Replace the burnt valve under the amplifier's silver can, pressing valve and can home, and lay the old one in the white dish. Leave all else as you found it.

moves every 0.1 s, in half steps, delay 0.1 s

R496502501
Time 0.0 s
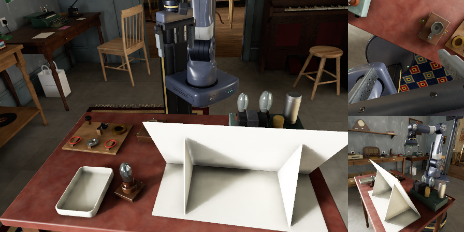C533 R494574455500600501418501443110e517509536

B500495500
B500482500
B500466500
B500457500
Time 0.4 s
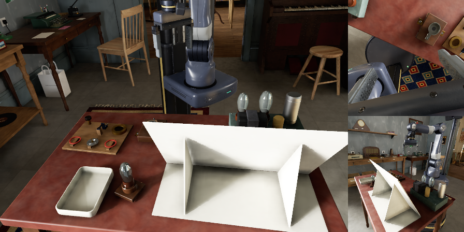C533 R488574451500600500418500443110e510509531

B500457500
B500465500
B500480500
hold
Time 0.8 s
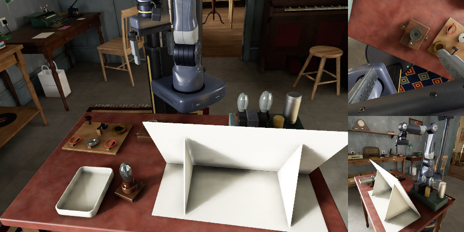C533 R475575442501600501417501444110e498509523

hold
hold
hold
R507504499500500500460
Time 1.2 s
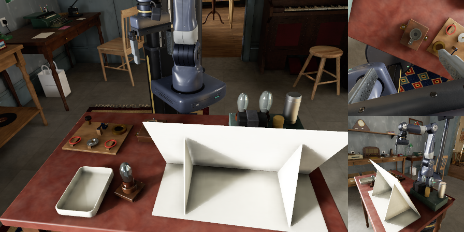C533 R476574443500600501418501443110e498509523

R526504499500498500500
R553506497500496500500
R573510493499492498500
R588514492499486498500
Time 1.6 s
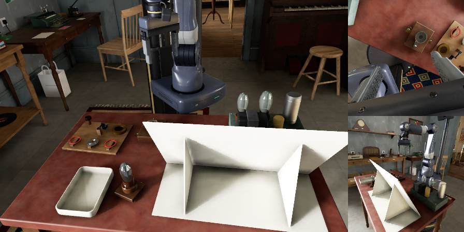C533 R484575442500600501419500442082e499509524

R598516492502482499500
R600516490500480500500
R603518490499480498500
R604520492500478497500
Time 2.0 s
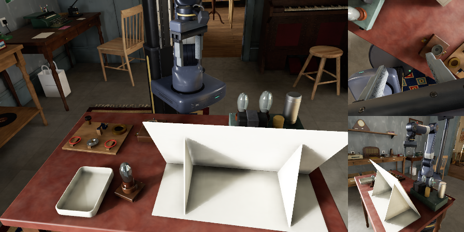C533 R509579440499600500429500430070e500509524

R603520490500478497500
R604522489500478497500
R603522490499478498500
R603524490499478498500
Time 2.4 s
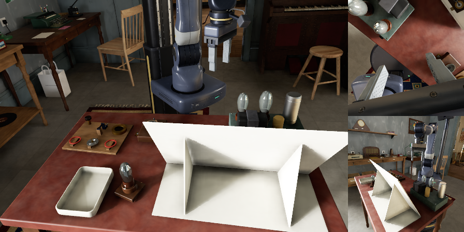C533 R532583438499600500441500419070e503509518

R603526490500478497500
R603526490500478497500
R603528490500478497500
R600530490500480497500
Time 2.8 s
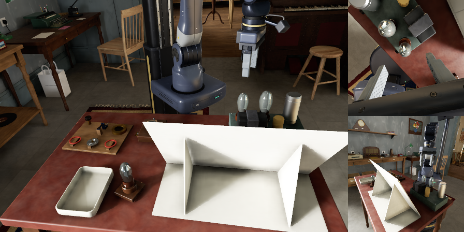C533 R555588436499600500455500411070e511512508

R600532490499480498500
R598536492499480498500
R596538491500480497500
R586542492500484497500
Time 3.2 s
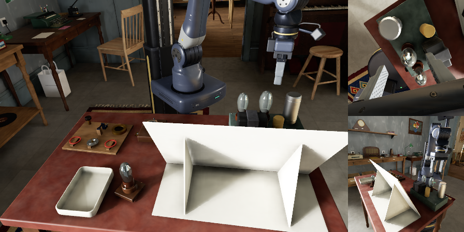C533 R577595434500600500469500405070e523517499

R573544493499490498500
R546538495
R519528497
R504516499
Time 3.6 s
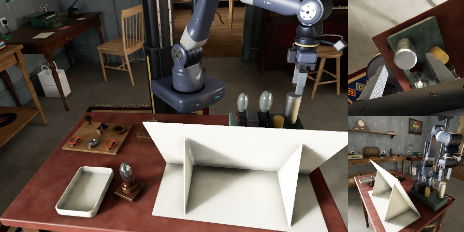C533 R588603433500600500473500404070e530521494

hold
hold
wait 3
R493502501
hold
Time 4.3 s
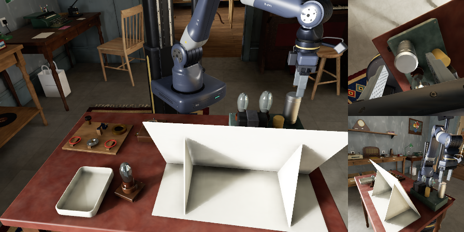C533 R589604433500600500473500404070e531521494

hold
hold
R493510504
R490522506
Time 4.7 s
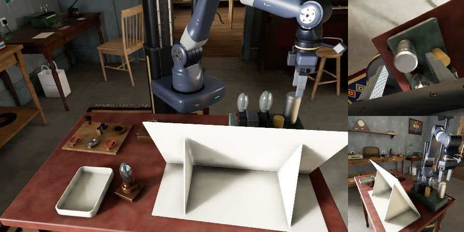C533 R588605433500600500473500404070e530521494

R490536506
R491546505
R493554504
R496552501
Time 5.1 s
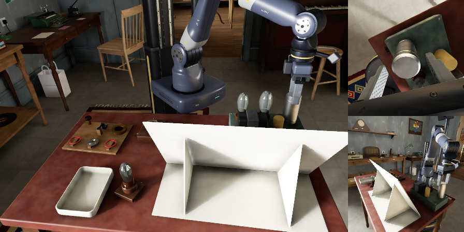C533 R587613434500600500473500404070e531521493

R498542501
R497528503
R496516501
hold
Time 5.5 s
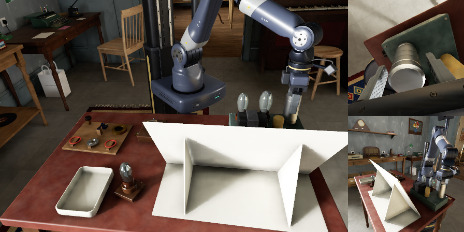C533 R587621434500600500473500404070e533523491

hold
hold
R498500501502498499460
R498500501502498499460
R497500500500500500460
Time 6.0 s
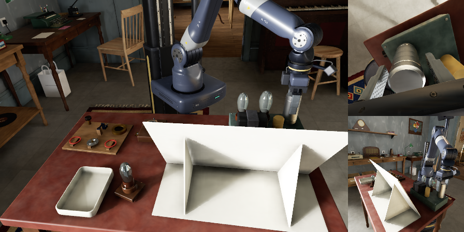C533 R587621434501600500473501404059e533523491

R496500501500500500460
R496502501500500500460
R497502503500500500490
R496498501500500500490
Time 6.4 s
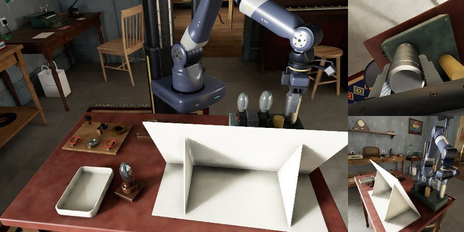C533 R587621434500600500473500404047e533523491

R496492501500500500490
R496478501
R496462501
R497444500
R496420501
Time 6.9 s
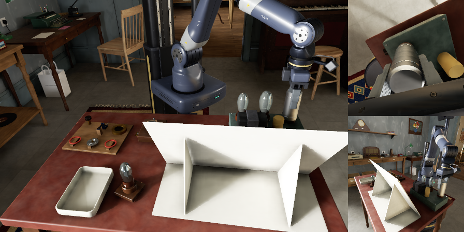C533 R587615434500600500473500404047e531522493

R496400501
R496396501
R491396502
R481394503
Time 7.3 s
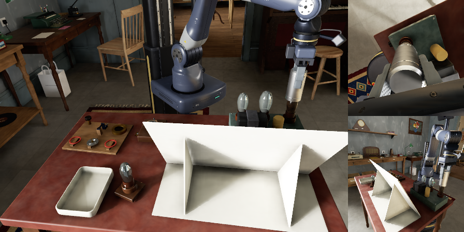C533 R587593434500600500473500404047e527518497

R461404507
R435422511
R411444513
R397472515
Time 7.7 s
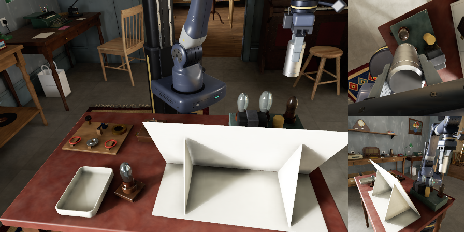C533 R577574435501600500473500404047e518514504

R392500516
R394522515
R394538515
R400550515
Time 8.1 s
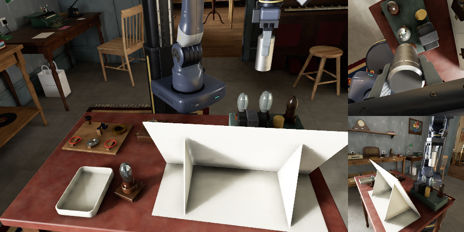C533 R557574438501600500473501404047e510511512

R405562513
R414570511
R423580511
R433586511
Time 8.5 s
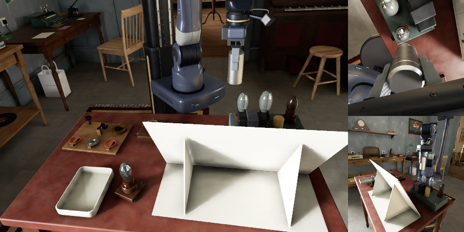C533 R537586441501600501473501404047e504509519

R443592507498500501500
R451598505
R464598504
R474596504
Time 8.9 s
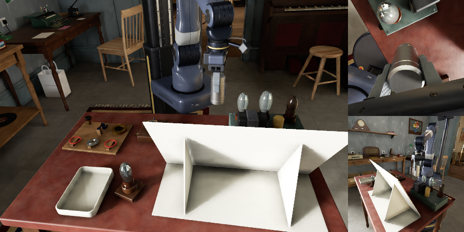C533 R524609443501600500473500404047e503510515

R484578503
R493554501
R496528501
R497512500
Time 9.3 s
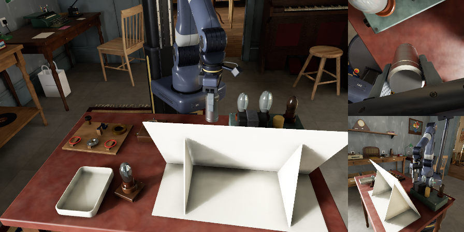C533 R522623444500600500473500404047e504511508

hold
hold
R496500501
R496506501
R497518500
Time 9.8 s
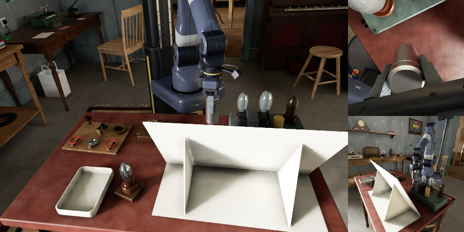C533 R522624444500600500473500404047e504511508

R497532500
R497540500
R497536500
R497528500
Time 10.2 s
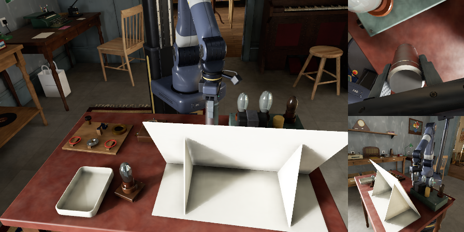C533 R522631444500600500473500404047e506513502

R496516501
R496508501
hold
hold
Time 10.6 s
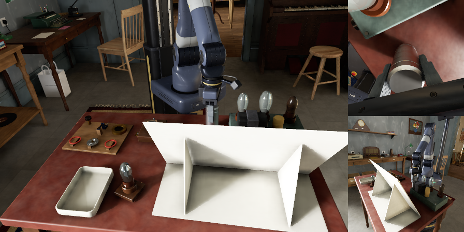C533 R522633444501600500473500404047e506513501

R496506501500500500519
hold
hold
R497500500
hold
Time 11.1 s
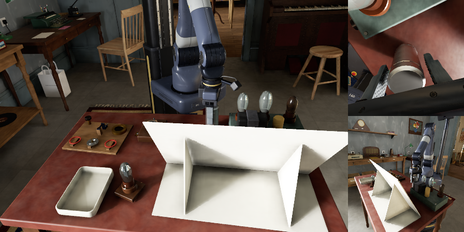C533 R522634444501600500473500404066e506513501

hold
R498496501
R498484501
R497464500500498500500
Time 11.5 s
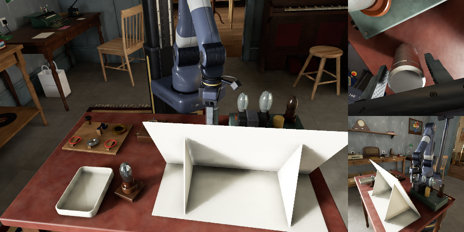C533 R522633444500600500473500404066e506513501

R500440497501496502500
R513424494504488510500
R532416488504476520500
R552426484502468527500
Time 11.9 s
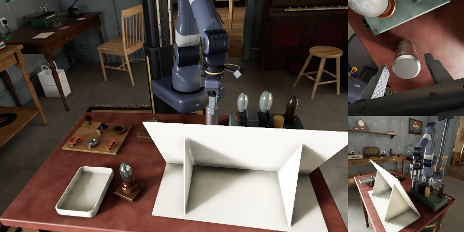C533 R523621443497600501478500403066e505511508

R568436481503464531500
R577452481502464533490
R585462485498462534500
R592472490496462532500
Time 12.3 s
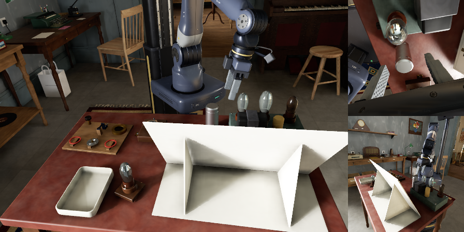C533 R540605438472596498507500400061e515513505

R596480491495462534500
R594488496491462532500
R594494501489462530500
R596498507486462530500
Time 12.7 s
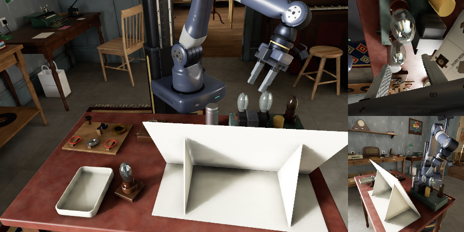C533 R558601437454587484532500405056e526517502

R596502510484462530500
R595508515482462528500
R591516517481464524500
R579524519484470519500
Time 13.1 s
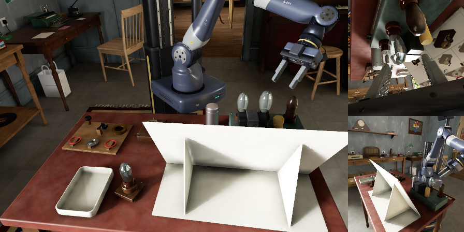C533 R582601439443570457560500420056e547526503

R558532516489482512500
R535534507494490505500
R507528496
R495518494
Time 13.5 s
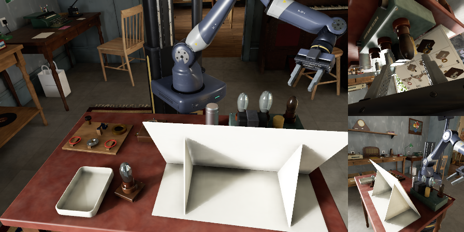C533 R594607442443562445570500428056e555531504

hold
R494504500
hold
hold
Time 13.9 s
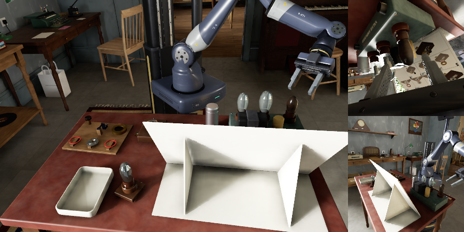C533 R594609441444562445570500429056e555532503

R492504497
R487512491
R476522481
R466530473
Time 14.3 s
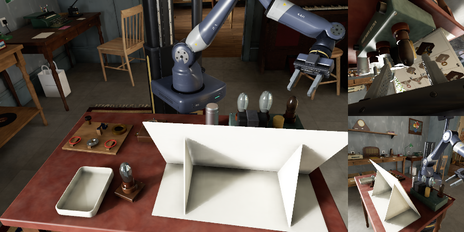C533 R592611439444562445570500429056e555532502

R468530472
R472528474
R479522481
R484514487
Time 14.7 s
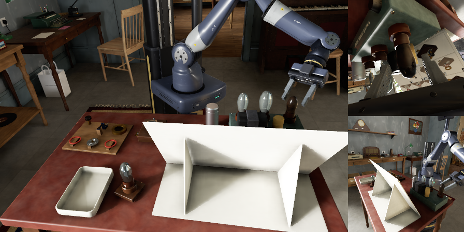C533 R586617433444562445570500428056e554533499

R490506495
hold
hold
R497500503500500500460
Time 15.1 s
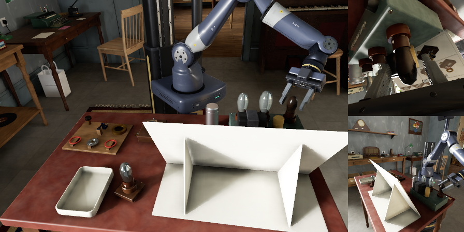C533 R585618432444562445570500429056e554533498

R497500503500500500460
R496502501500500500460
R497502500500500500460
R496502501500500500466
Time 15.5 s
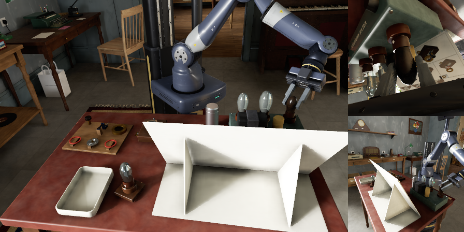C533 R585618432444562445570500429032e554533498

hold
R496500501
R496498501
R496492501
R496484501
R496476501
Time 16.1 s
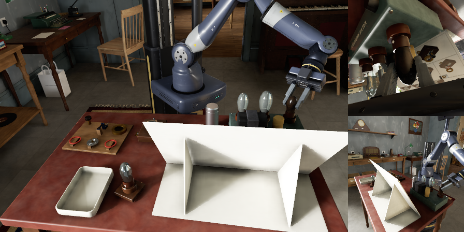C533 R585618432444562445570500429032e553532499

R496472501
R496472501
R494454500
R489434502500502497500
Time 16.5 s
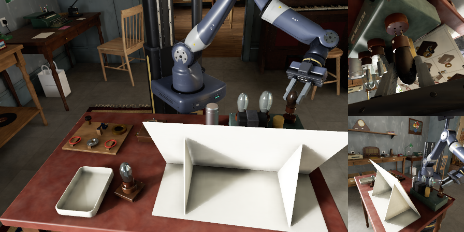C533 R584611432444562445570500429032e550529500

R470418502503510495500
R452412499506516492500
R432420498511522488500
R416434498513528484500
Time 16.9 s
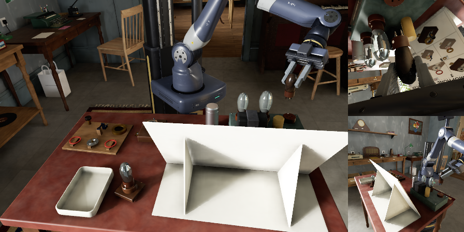C533 R578594432443567452564499423032e539522503

R404450496513532481500
R400464494513534481500
R396474490512538477500
R396484487509536477500
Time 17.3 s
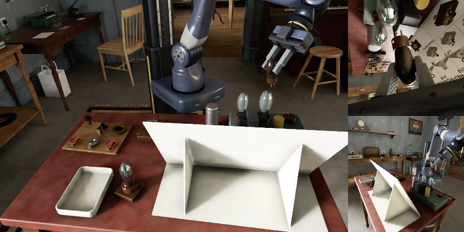C533 R560584431444577470546500411032e528517503

R395490485509536477500
R393496484507536475500
R396502481505536475500
R397506478503536476500
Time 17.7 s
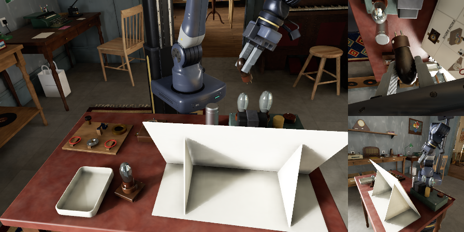C533 R538581428454588491520500402032e516514504

R397510475502536475500
R397514473499536474500
R400516473496536474500
R399520469496538474500
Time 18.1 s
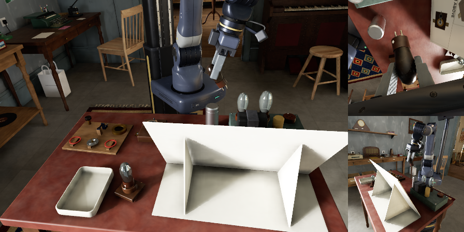C533 R514584422473596503489500401032e505513502

R403522467495536476500
R403526465493536477500
R403526465489536478500
R402530460488536476500
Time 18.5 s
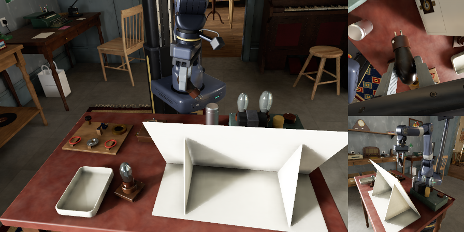C533 R493588415493600503461501408032e497515496

R404532459486536478500
R407536456485536479500
R407536456483536480500
R408538455483536480500
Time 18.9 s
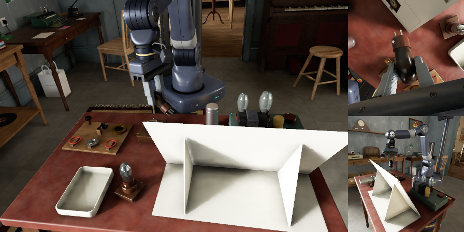C533 R473595405510599492438500422032e487519489

R407540451481536482500
R409544449480536483500
R413546451478536484500
R413548451478536487500
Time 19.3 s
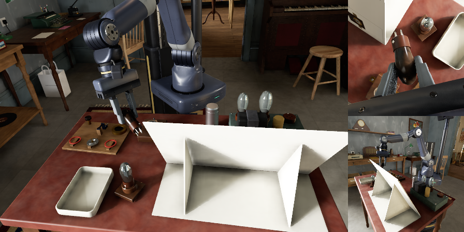C533 R454604395519595475419501442032e475526482

R414552450477536488500
R415560447477534491500
R423564450481528493500
R430570455485522495500
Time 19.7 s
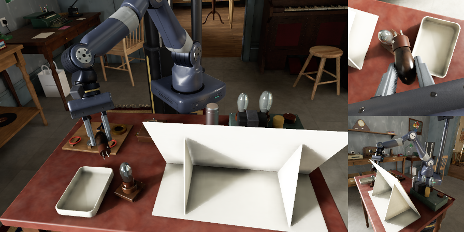C533 R435615384517588455407500464032e464535475

R443574462489516496500
R460574472492510499500
R476560481
R491538492
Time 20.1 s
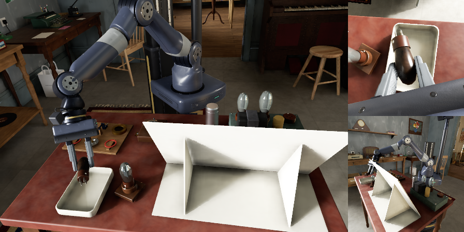C533 R424631377514584447403501475032e457545469

R497520497
hold
hold
R498504501
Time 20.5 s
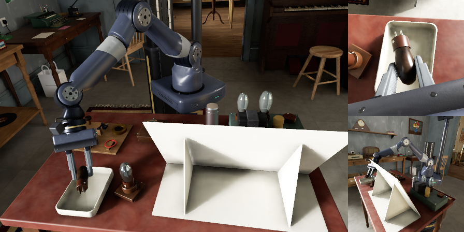C533 R424634376514584447403500475032e457546468

hold
R502512499
R506524498
R509534498
R509536498
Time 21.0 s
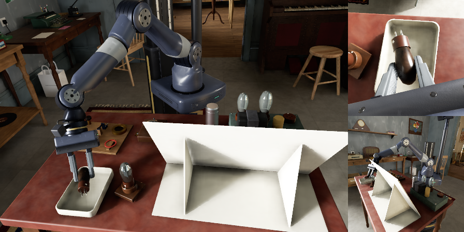C533 R425637376514584447403500475032e457548467

R504532499
R500522500
R497512500
R497506500
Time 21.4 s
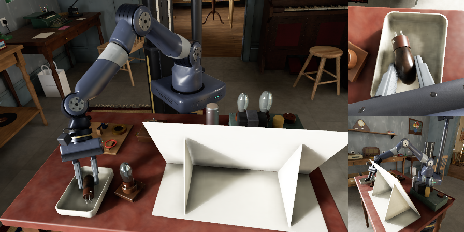C533 R427643375514584447403500475032e456549466

hold
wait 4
R498504501
hold
hold
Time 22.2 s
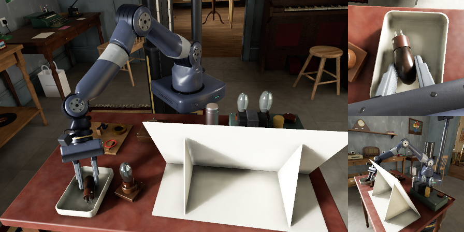C533 R427643375514584447403500475032e456549466

R497504500
R497504500502500499514
hold
hold
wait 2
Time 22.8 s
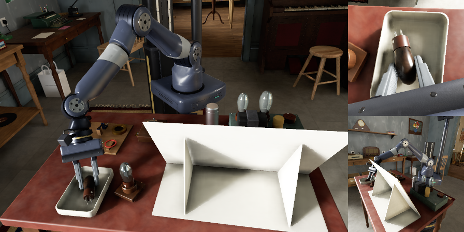C533 R427643375514584447403500475033e456550466

hold
R497500500
R497492503
R497478508
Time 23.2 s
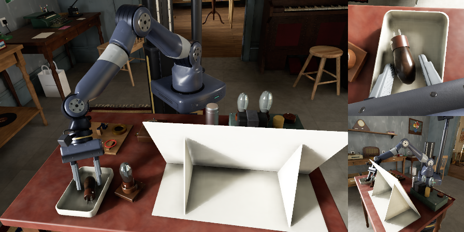C533 R427643375514584448403500475046e456549466

R496460514501498502500
R499446517504494502500
R513440512514484504500
R529442506522472507510
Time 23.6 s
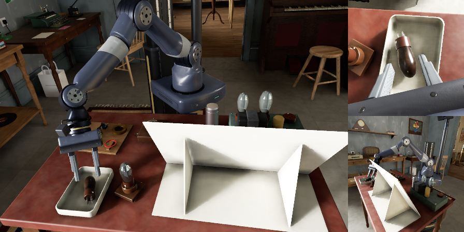C533 R427633378515585450404500471046e459543469

R541450502528464511500
R546452498529462515500
R549456495528462518500
R552460492528462518500
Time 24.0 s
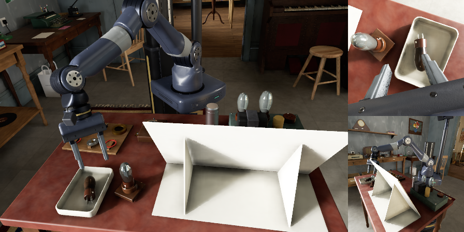C533 R435622379517594470413500450056e463543467

R552466490527460519500
R555470487524460522500
R549482487518468521500
R544496486513476515500
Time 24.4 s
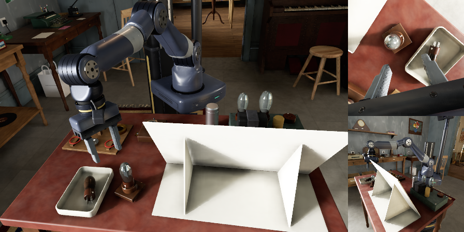C533 R449613376506600494434500425056e473548458

R529512491508484509500
R513520497
R502514499
R499506498500500500500
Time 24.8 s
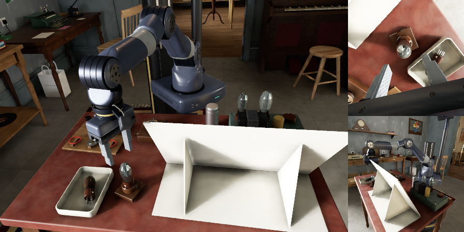C533 R454615374500600500442500419056e476550456

hold
hold
R502516499
R506530498
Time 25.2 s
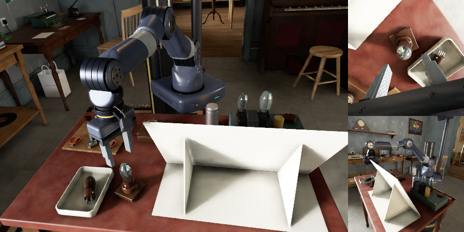C533 R454615374500600500442500419056e477550455

R507544496
R506556498
R502564499
R499564498
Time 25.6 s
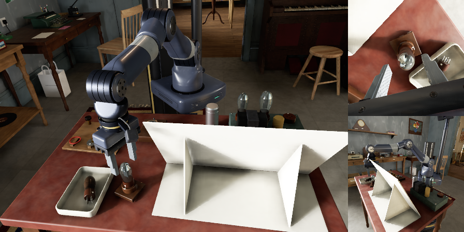C533 R456625373500600500442500419056e477553454

R497552500
R498538501
R497518500
hold
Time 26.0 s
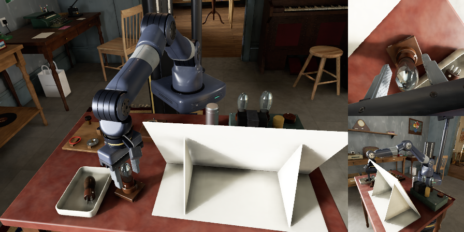C533 R456634373500600500442500419056e477555452

hold
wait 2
R498502501500500500460
R498502501500500500460
R497502500500500500460
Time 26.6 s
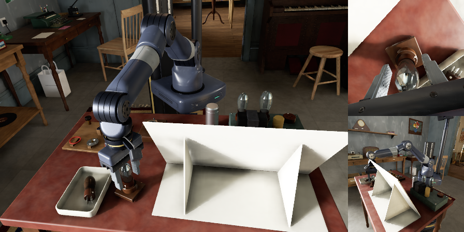C533 R456635373500600500442500419053e477555452

R497502500500500500460
R497504500502500499465
hold
R497498503
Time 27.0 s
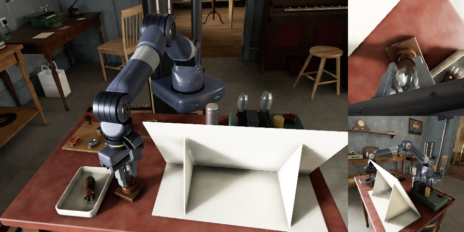C533 R456635373500600500442500419032e477555452

R497486503
R498470501
R498454501
R504440510500504500500
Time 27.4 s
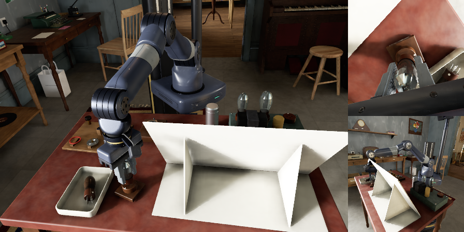C533 R456630373500600500442500419032e477553453

R514426528500512500500
R528420545500522500500
R540424558499534498500
R548436564500542497500
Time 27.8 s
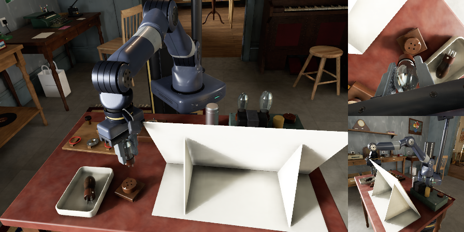C533 R460616379500600500435500424032e480543460

R555444566502548499500
R558452567502554499500
R563454567502556499500
R565460563502554499500
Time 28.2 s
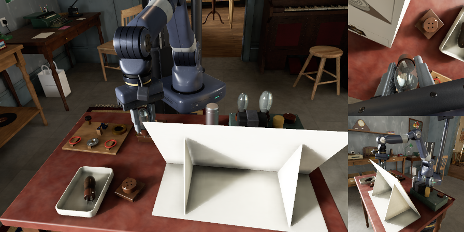C533 R474602395500600499410500457032e489524478

R569464562502554499500
R574468561500554497500
R575470559500554497500
R578474557502554499500
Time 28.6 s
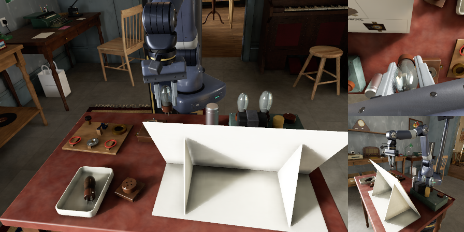C533 R490594408500600500400500496032e496516493

R583476553502554499500
R584478549500554497500
R580482544500552497500
R582486543502552499500
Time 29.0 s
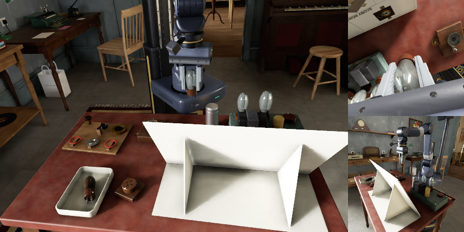C533 R506589418500600500405500531032e500513501

R582490537502550499500
R585490535500550497500
R584494533500550497500
R586496529499550498500
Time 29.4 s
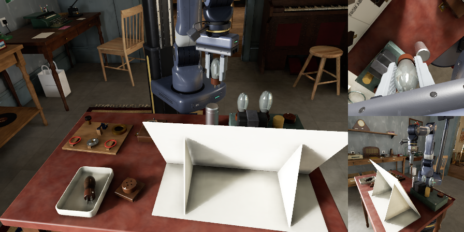C533 R527585427500600500427500568032e505511509

R586500526499550498500
R588504522500548497500
R588508519500550497500
R588512516500550497500
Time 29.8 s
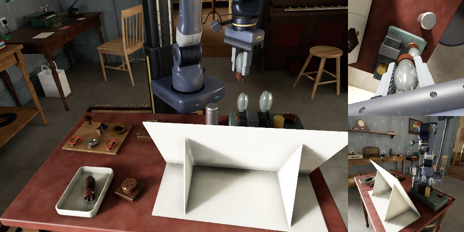C533 R544585432500600500452500588032e508511509

R593518512500552497500
R594526508502552499500
R592532505500552497500
R589546502500550497500
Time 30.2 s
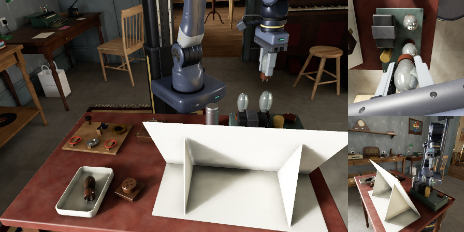C533 R567590435499600500493500600032e518514503

R584558499500544497500
R567568495499534498500
R549576495499522498500
R527568495499512498500
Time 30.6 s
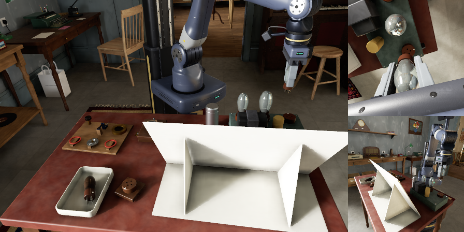C533 R584603434500600500523500597032e528520495

R510548496
R500526500
hold
R496504501
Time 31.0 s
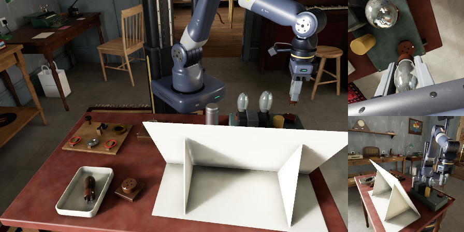C533 R587612434500600500526500597032e531521493

hold
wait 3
R496498501
hold
hold
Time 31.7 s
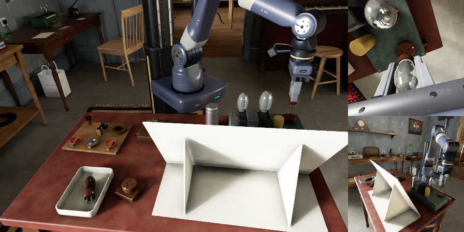C533 R586611434500600500526500597032e531521494

hold
R496514501502500499500
R496528501
R496540501
R496544501500500497500
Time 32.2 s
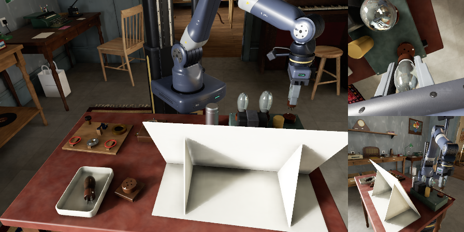C533 R586615434500600500526500597032e531522493

R496538501
R496526501
R496518501
R497512500
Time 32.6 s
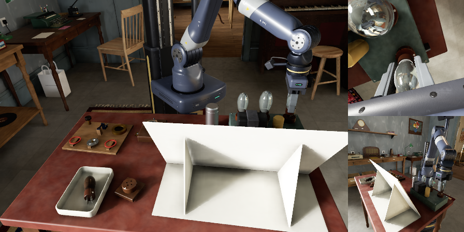C533 R586623434502600500526499597032e533523491

R497508503
hold
hold
R496512501
R496516501
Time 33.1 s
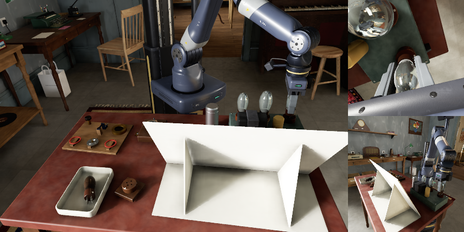C533 R586623434502600500526500597032e533524490

R497520500
R497524503
R497528503
R496530501
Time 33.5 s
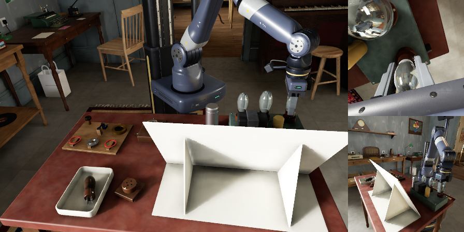C533 R586625434502600500526499597032e533524490

hold
R494526502
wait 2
R494518502
R494512502
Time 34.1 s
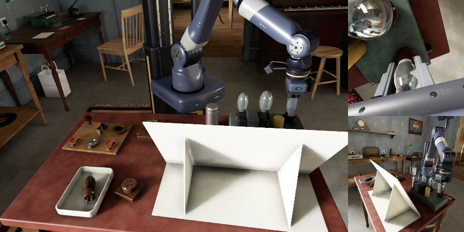C533 R587625434502600500526499597032e534525489

R494504502
R494498502
R494496502
hold
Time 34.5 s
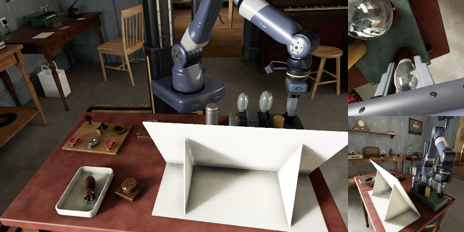C533 R586625434502600500526499597032e533524490

hold
R494496502500500500520
hold
hold
hold
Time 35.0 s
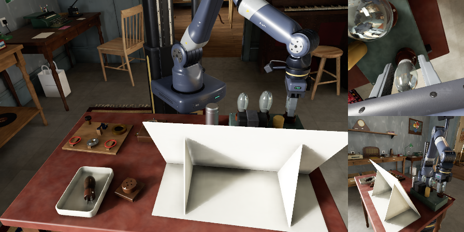C533 R586625434502600500526499597052e533524490

hold
hold
R498494501
R498482501
R493460501
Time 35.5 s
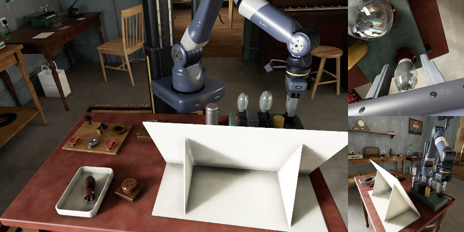C533 R586623434501600500526499597052e533524491

R483434502
R463422506
R437426510
R414438514501500502500
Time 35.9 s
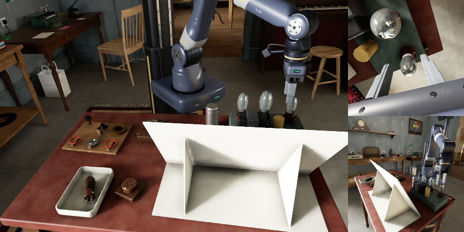C533 R579608435502600500526499597052e525518497

R401456514
R394474515500500503518
R390486516
R390498516
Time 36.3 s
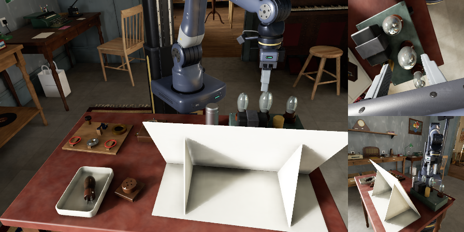C533 R557600439501600500526500597063e512512507

R388508515
R391518515
R394530515500502503500
R402542516
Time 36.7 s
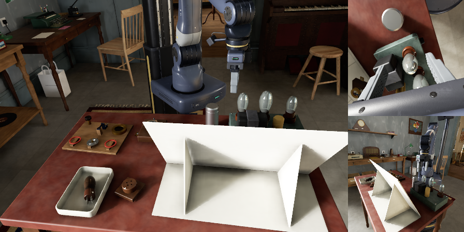C533 R534604442501600500527500596070e505510515

R420554511
R441556508
R471544504
R487528500
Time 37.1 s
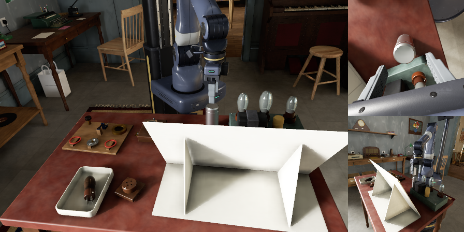C533 R522614444500600500527500596070e503510514

hold
hold
hold
R497512500
R499524498
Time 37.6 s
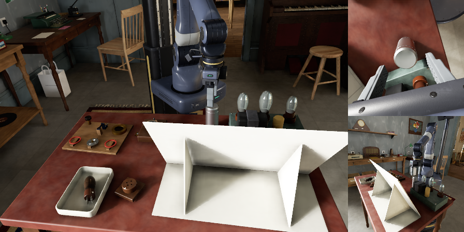C533 R522616444500600500527500596070e503510513

R499544498
R497558500
R497560500
R497552500
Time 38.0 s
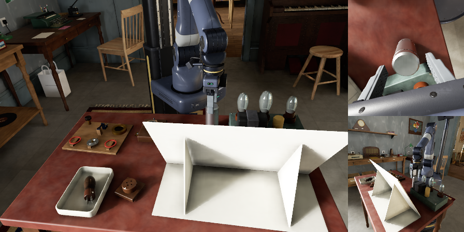C533 R522625444500600500527500596070e505512505

R496540501
R497528500
R497514500
hold
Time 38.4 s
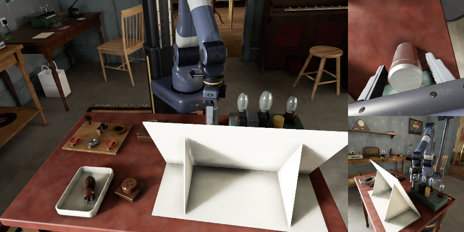C533 R522633443500600500527500596070e506513501

hold
R496502501500500500460
R496502501500500500460
R498502501500500500460
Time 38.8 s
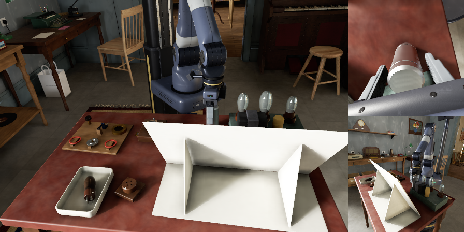C533 R522633444500600500527500596058e506513501

R498502501500500500460
R497502500502500499460
R496502501500500497490
R496500501499500498490
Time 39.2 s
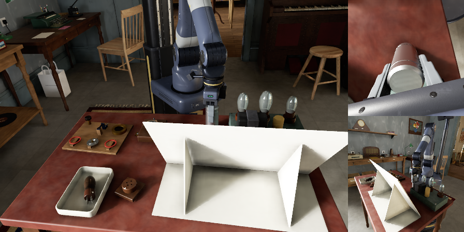C533 R522633444500600500527500596047e506513501

R497490500500500500490
R497474500
R497448500
R500426500
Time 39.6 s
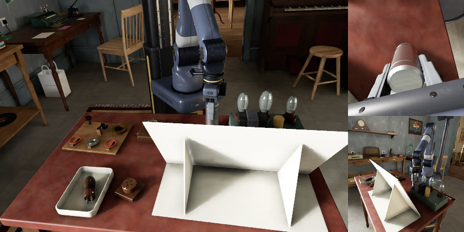C533 R522627444500600500527500596047e505512506

R504410499
R511404498
R521402497500500500500
R531404497
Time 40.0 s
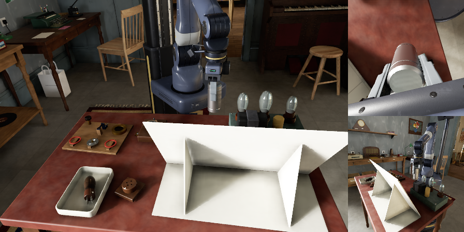C533 R524609443500600500527500596047e503510515

R546408495
R557416493
R567430489
R579440487
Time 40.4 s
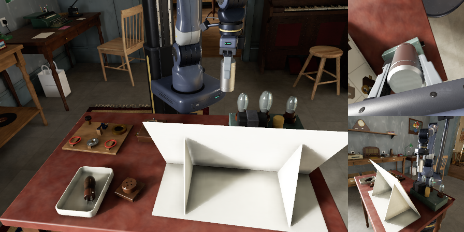C533 R538587441500600500527500596047e504509518

R587456488
R592470487
R596482486
R600494485
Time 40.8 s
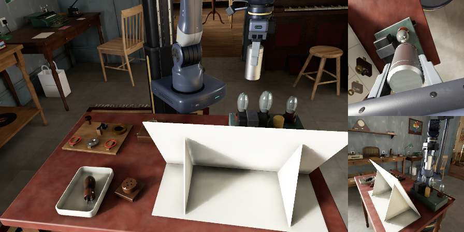C533 R559579438499600500527500596047e511511510

R602508486
R597520487
R585532488
R569538488
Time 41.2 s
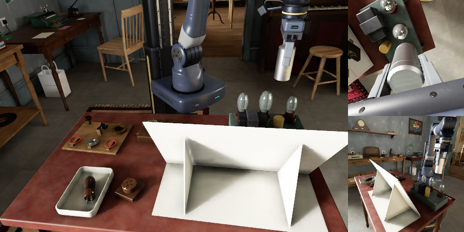C533 R580583435499600500527500596047e523516500

R543536492
R517528498
R501516502
hold
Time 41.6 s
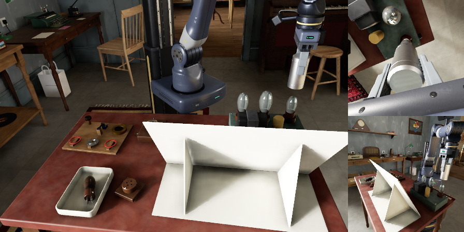C533 R587589434500600500527500596047e527518497

hold
hold
R497512500
R497528500
R497548500
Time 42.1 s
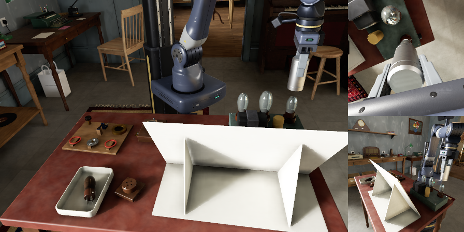C533 R587590434500600500527500596047e527519497

R497566500
R497578500
R497582500
R497568500
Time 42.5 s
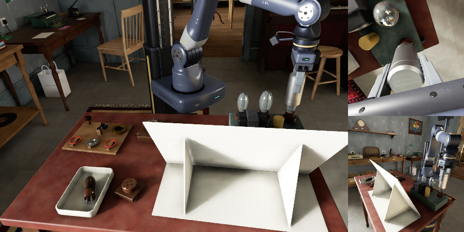C533 R587607434500600500527500596047e530521494

R497556500
R497540500
R497532503
R497526503
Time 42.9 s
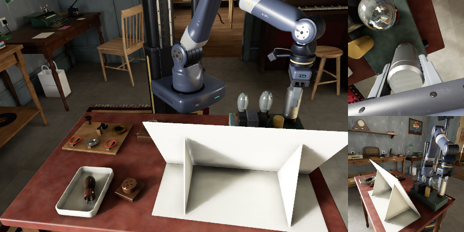C533 R587616434500600500527500596047e532522492

R497524500
R497524500
R497522500
R496520501
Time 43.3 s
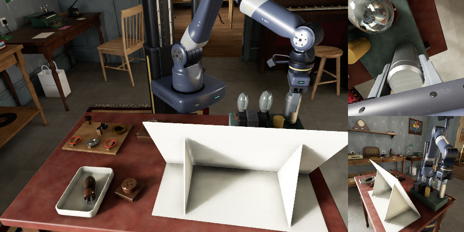C533 R587620434500600500527500596047e533524491

R497526500
hold
R496524501499500498500
hold
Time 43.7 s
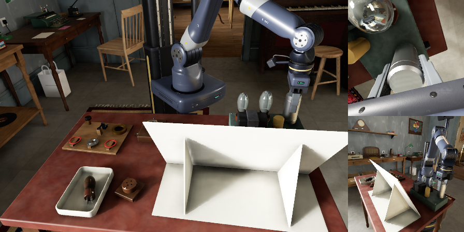C533 R587621434500600500527500596047e533524490

hold
R496518501
R496510501
R496504501
R496498501
hold
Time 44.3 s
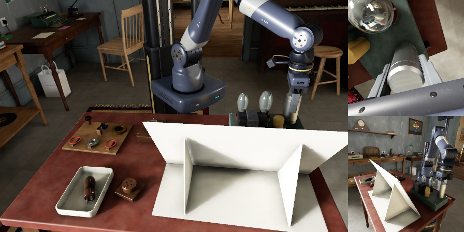C533 R587621434501600500527500596047e533524491

R496496501
hold
hold
R496496501500500500528
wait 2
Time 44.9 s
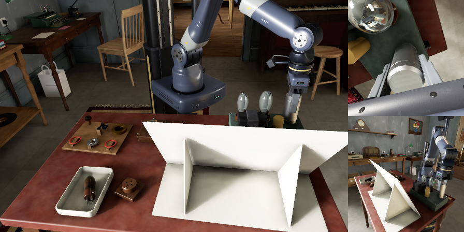C533 R587620434501600500527500596052e533523491

hold
hold
hold
R497498503
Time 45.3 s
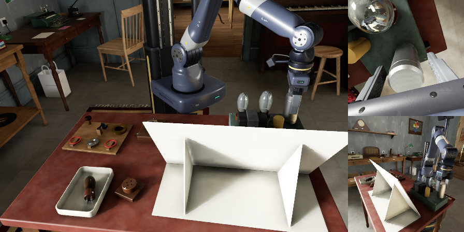C533 R587620434500600500527500596075e533523491

R497488503
R496470501
R497450500
R496434501
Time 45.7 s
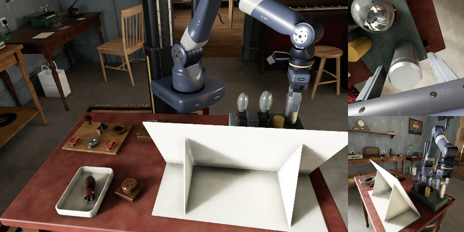C533 R587615434500600500527500596075e531522493

R496422501
R496424501
R496430501
R496444501
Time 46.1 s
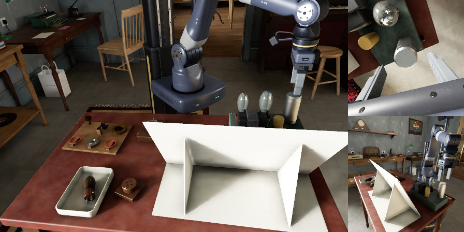C533 R587599434501600500527500596075e528519496

R496462501
R496480501
hold
hold
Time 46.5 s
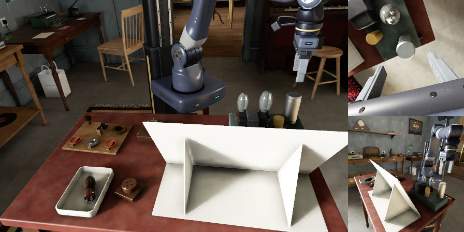C533 R587591434500600500527500596075e527519497

hold
hold
hold
hold
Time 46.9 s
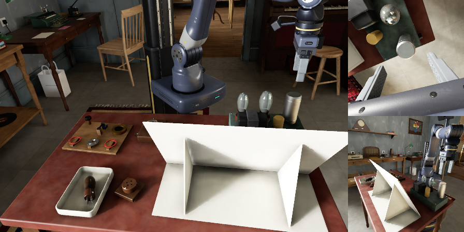C533 R587591434500600500527500596075e527519497

hold
hold
hold
hold
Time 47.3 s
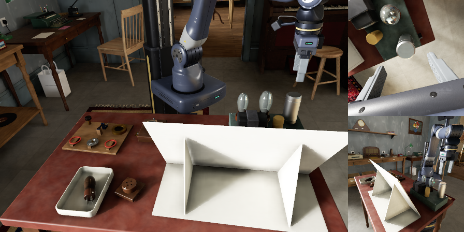C533 R587592434500600500527500596075e527519497

done
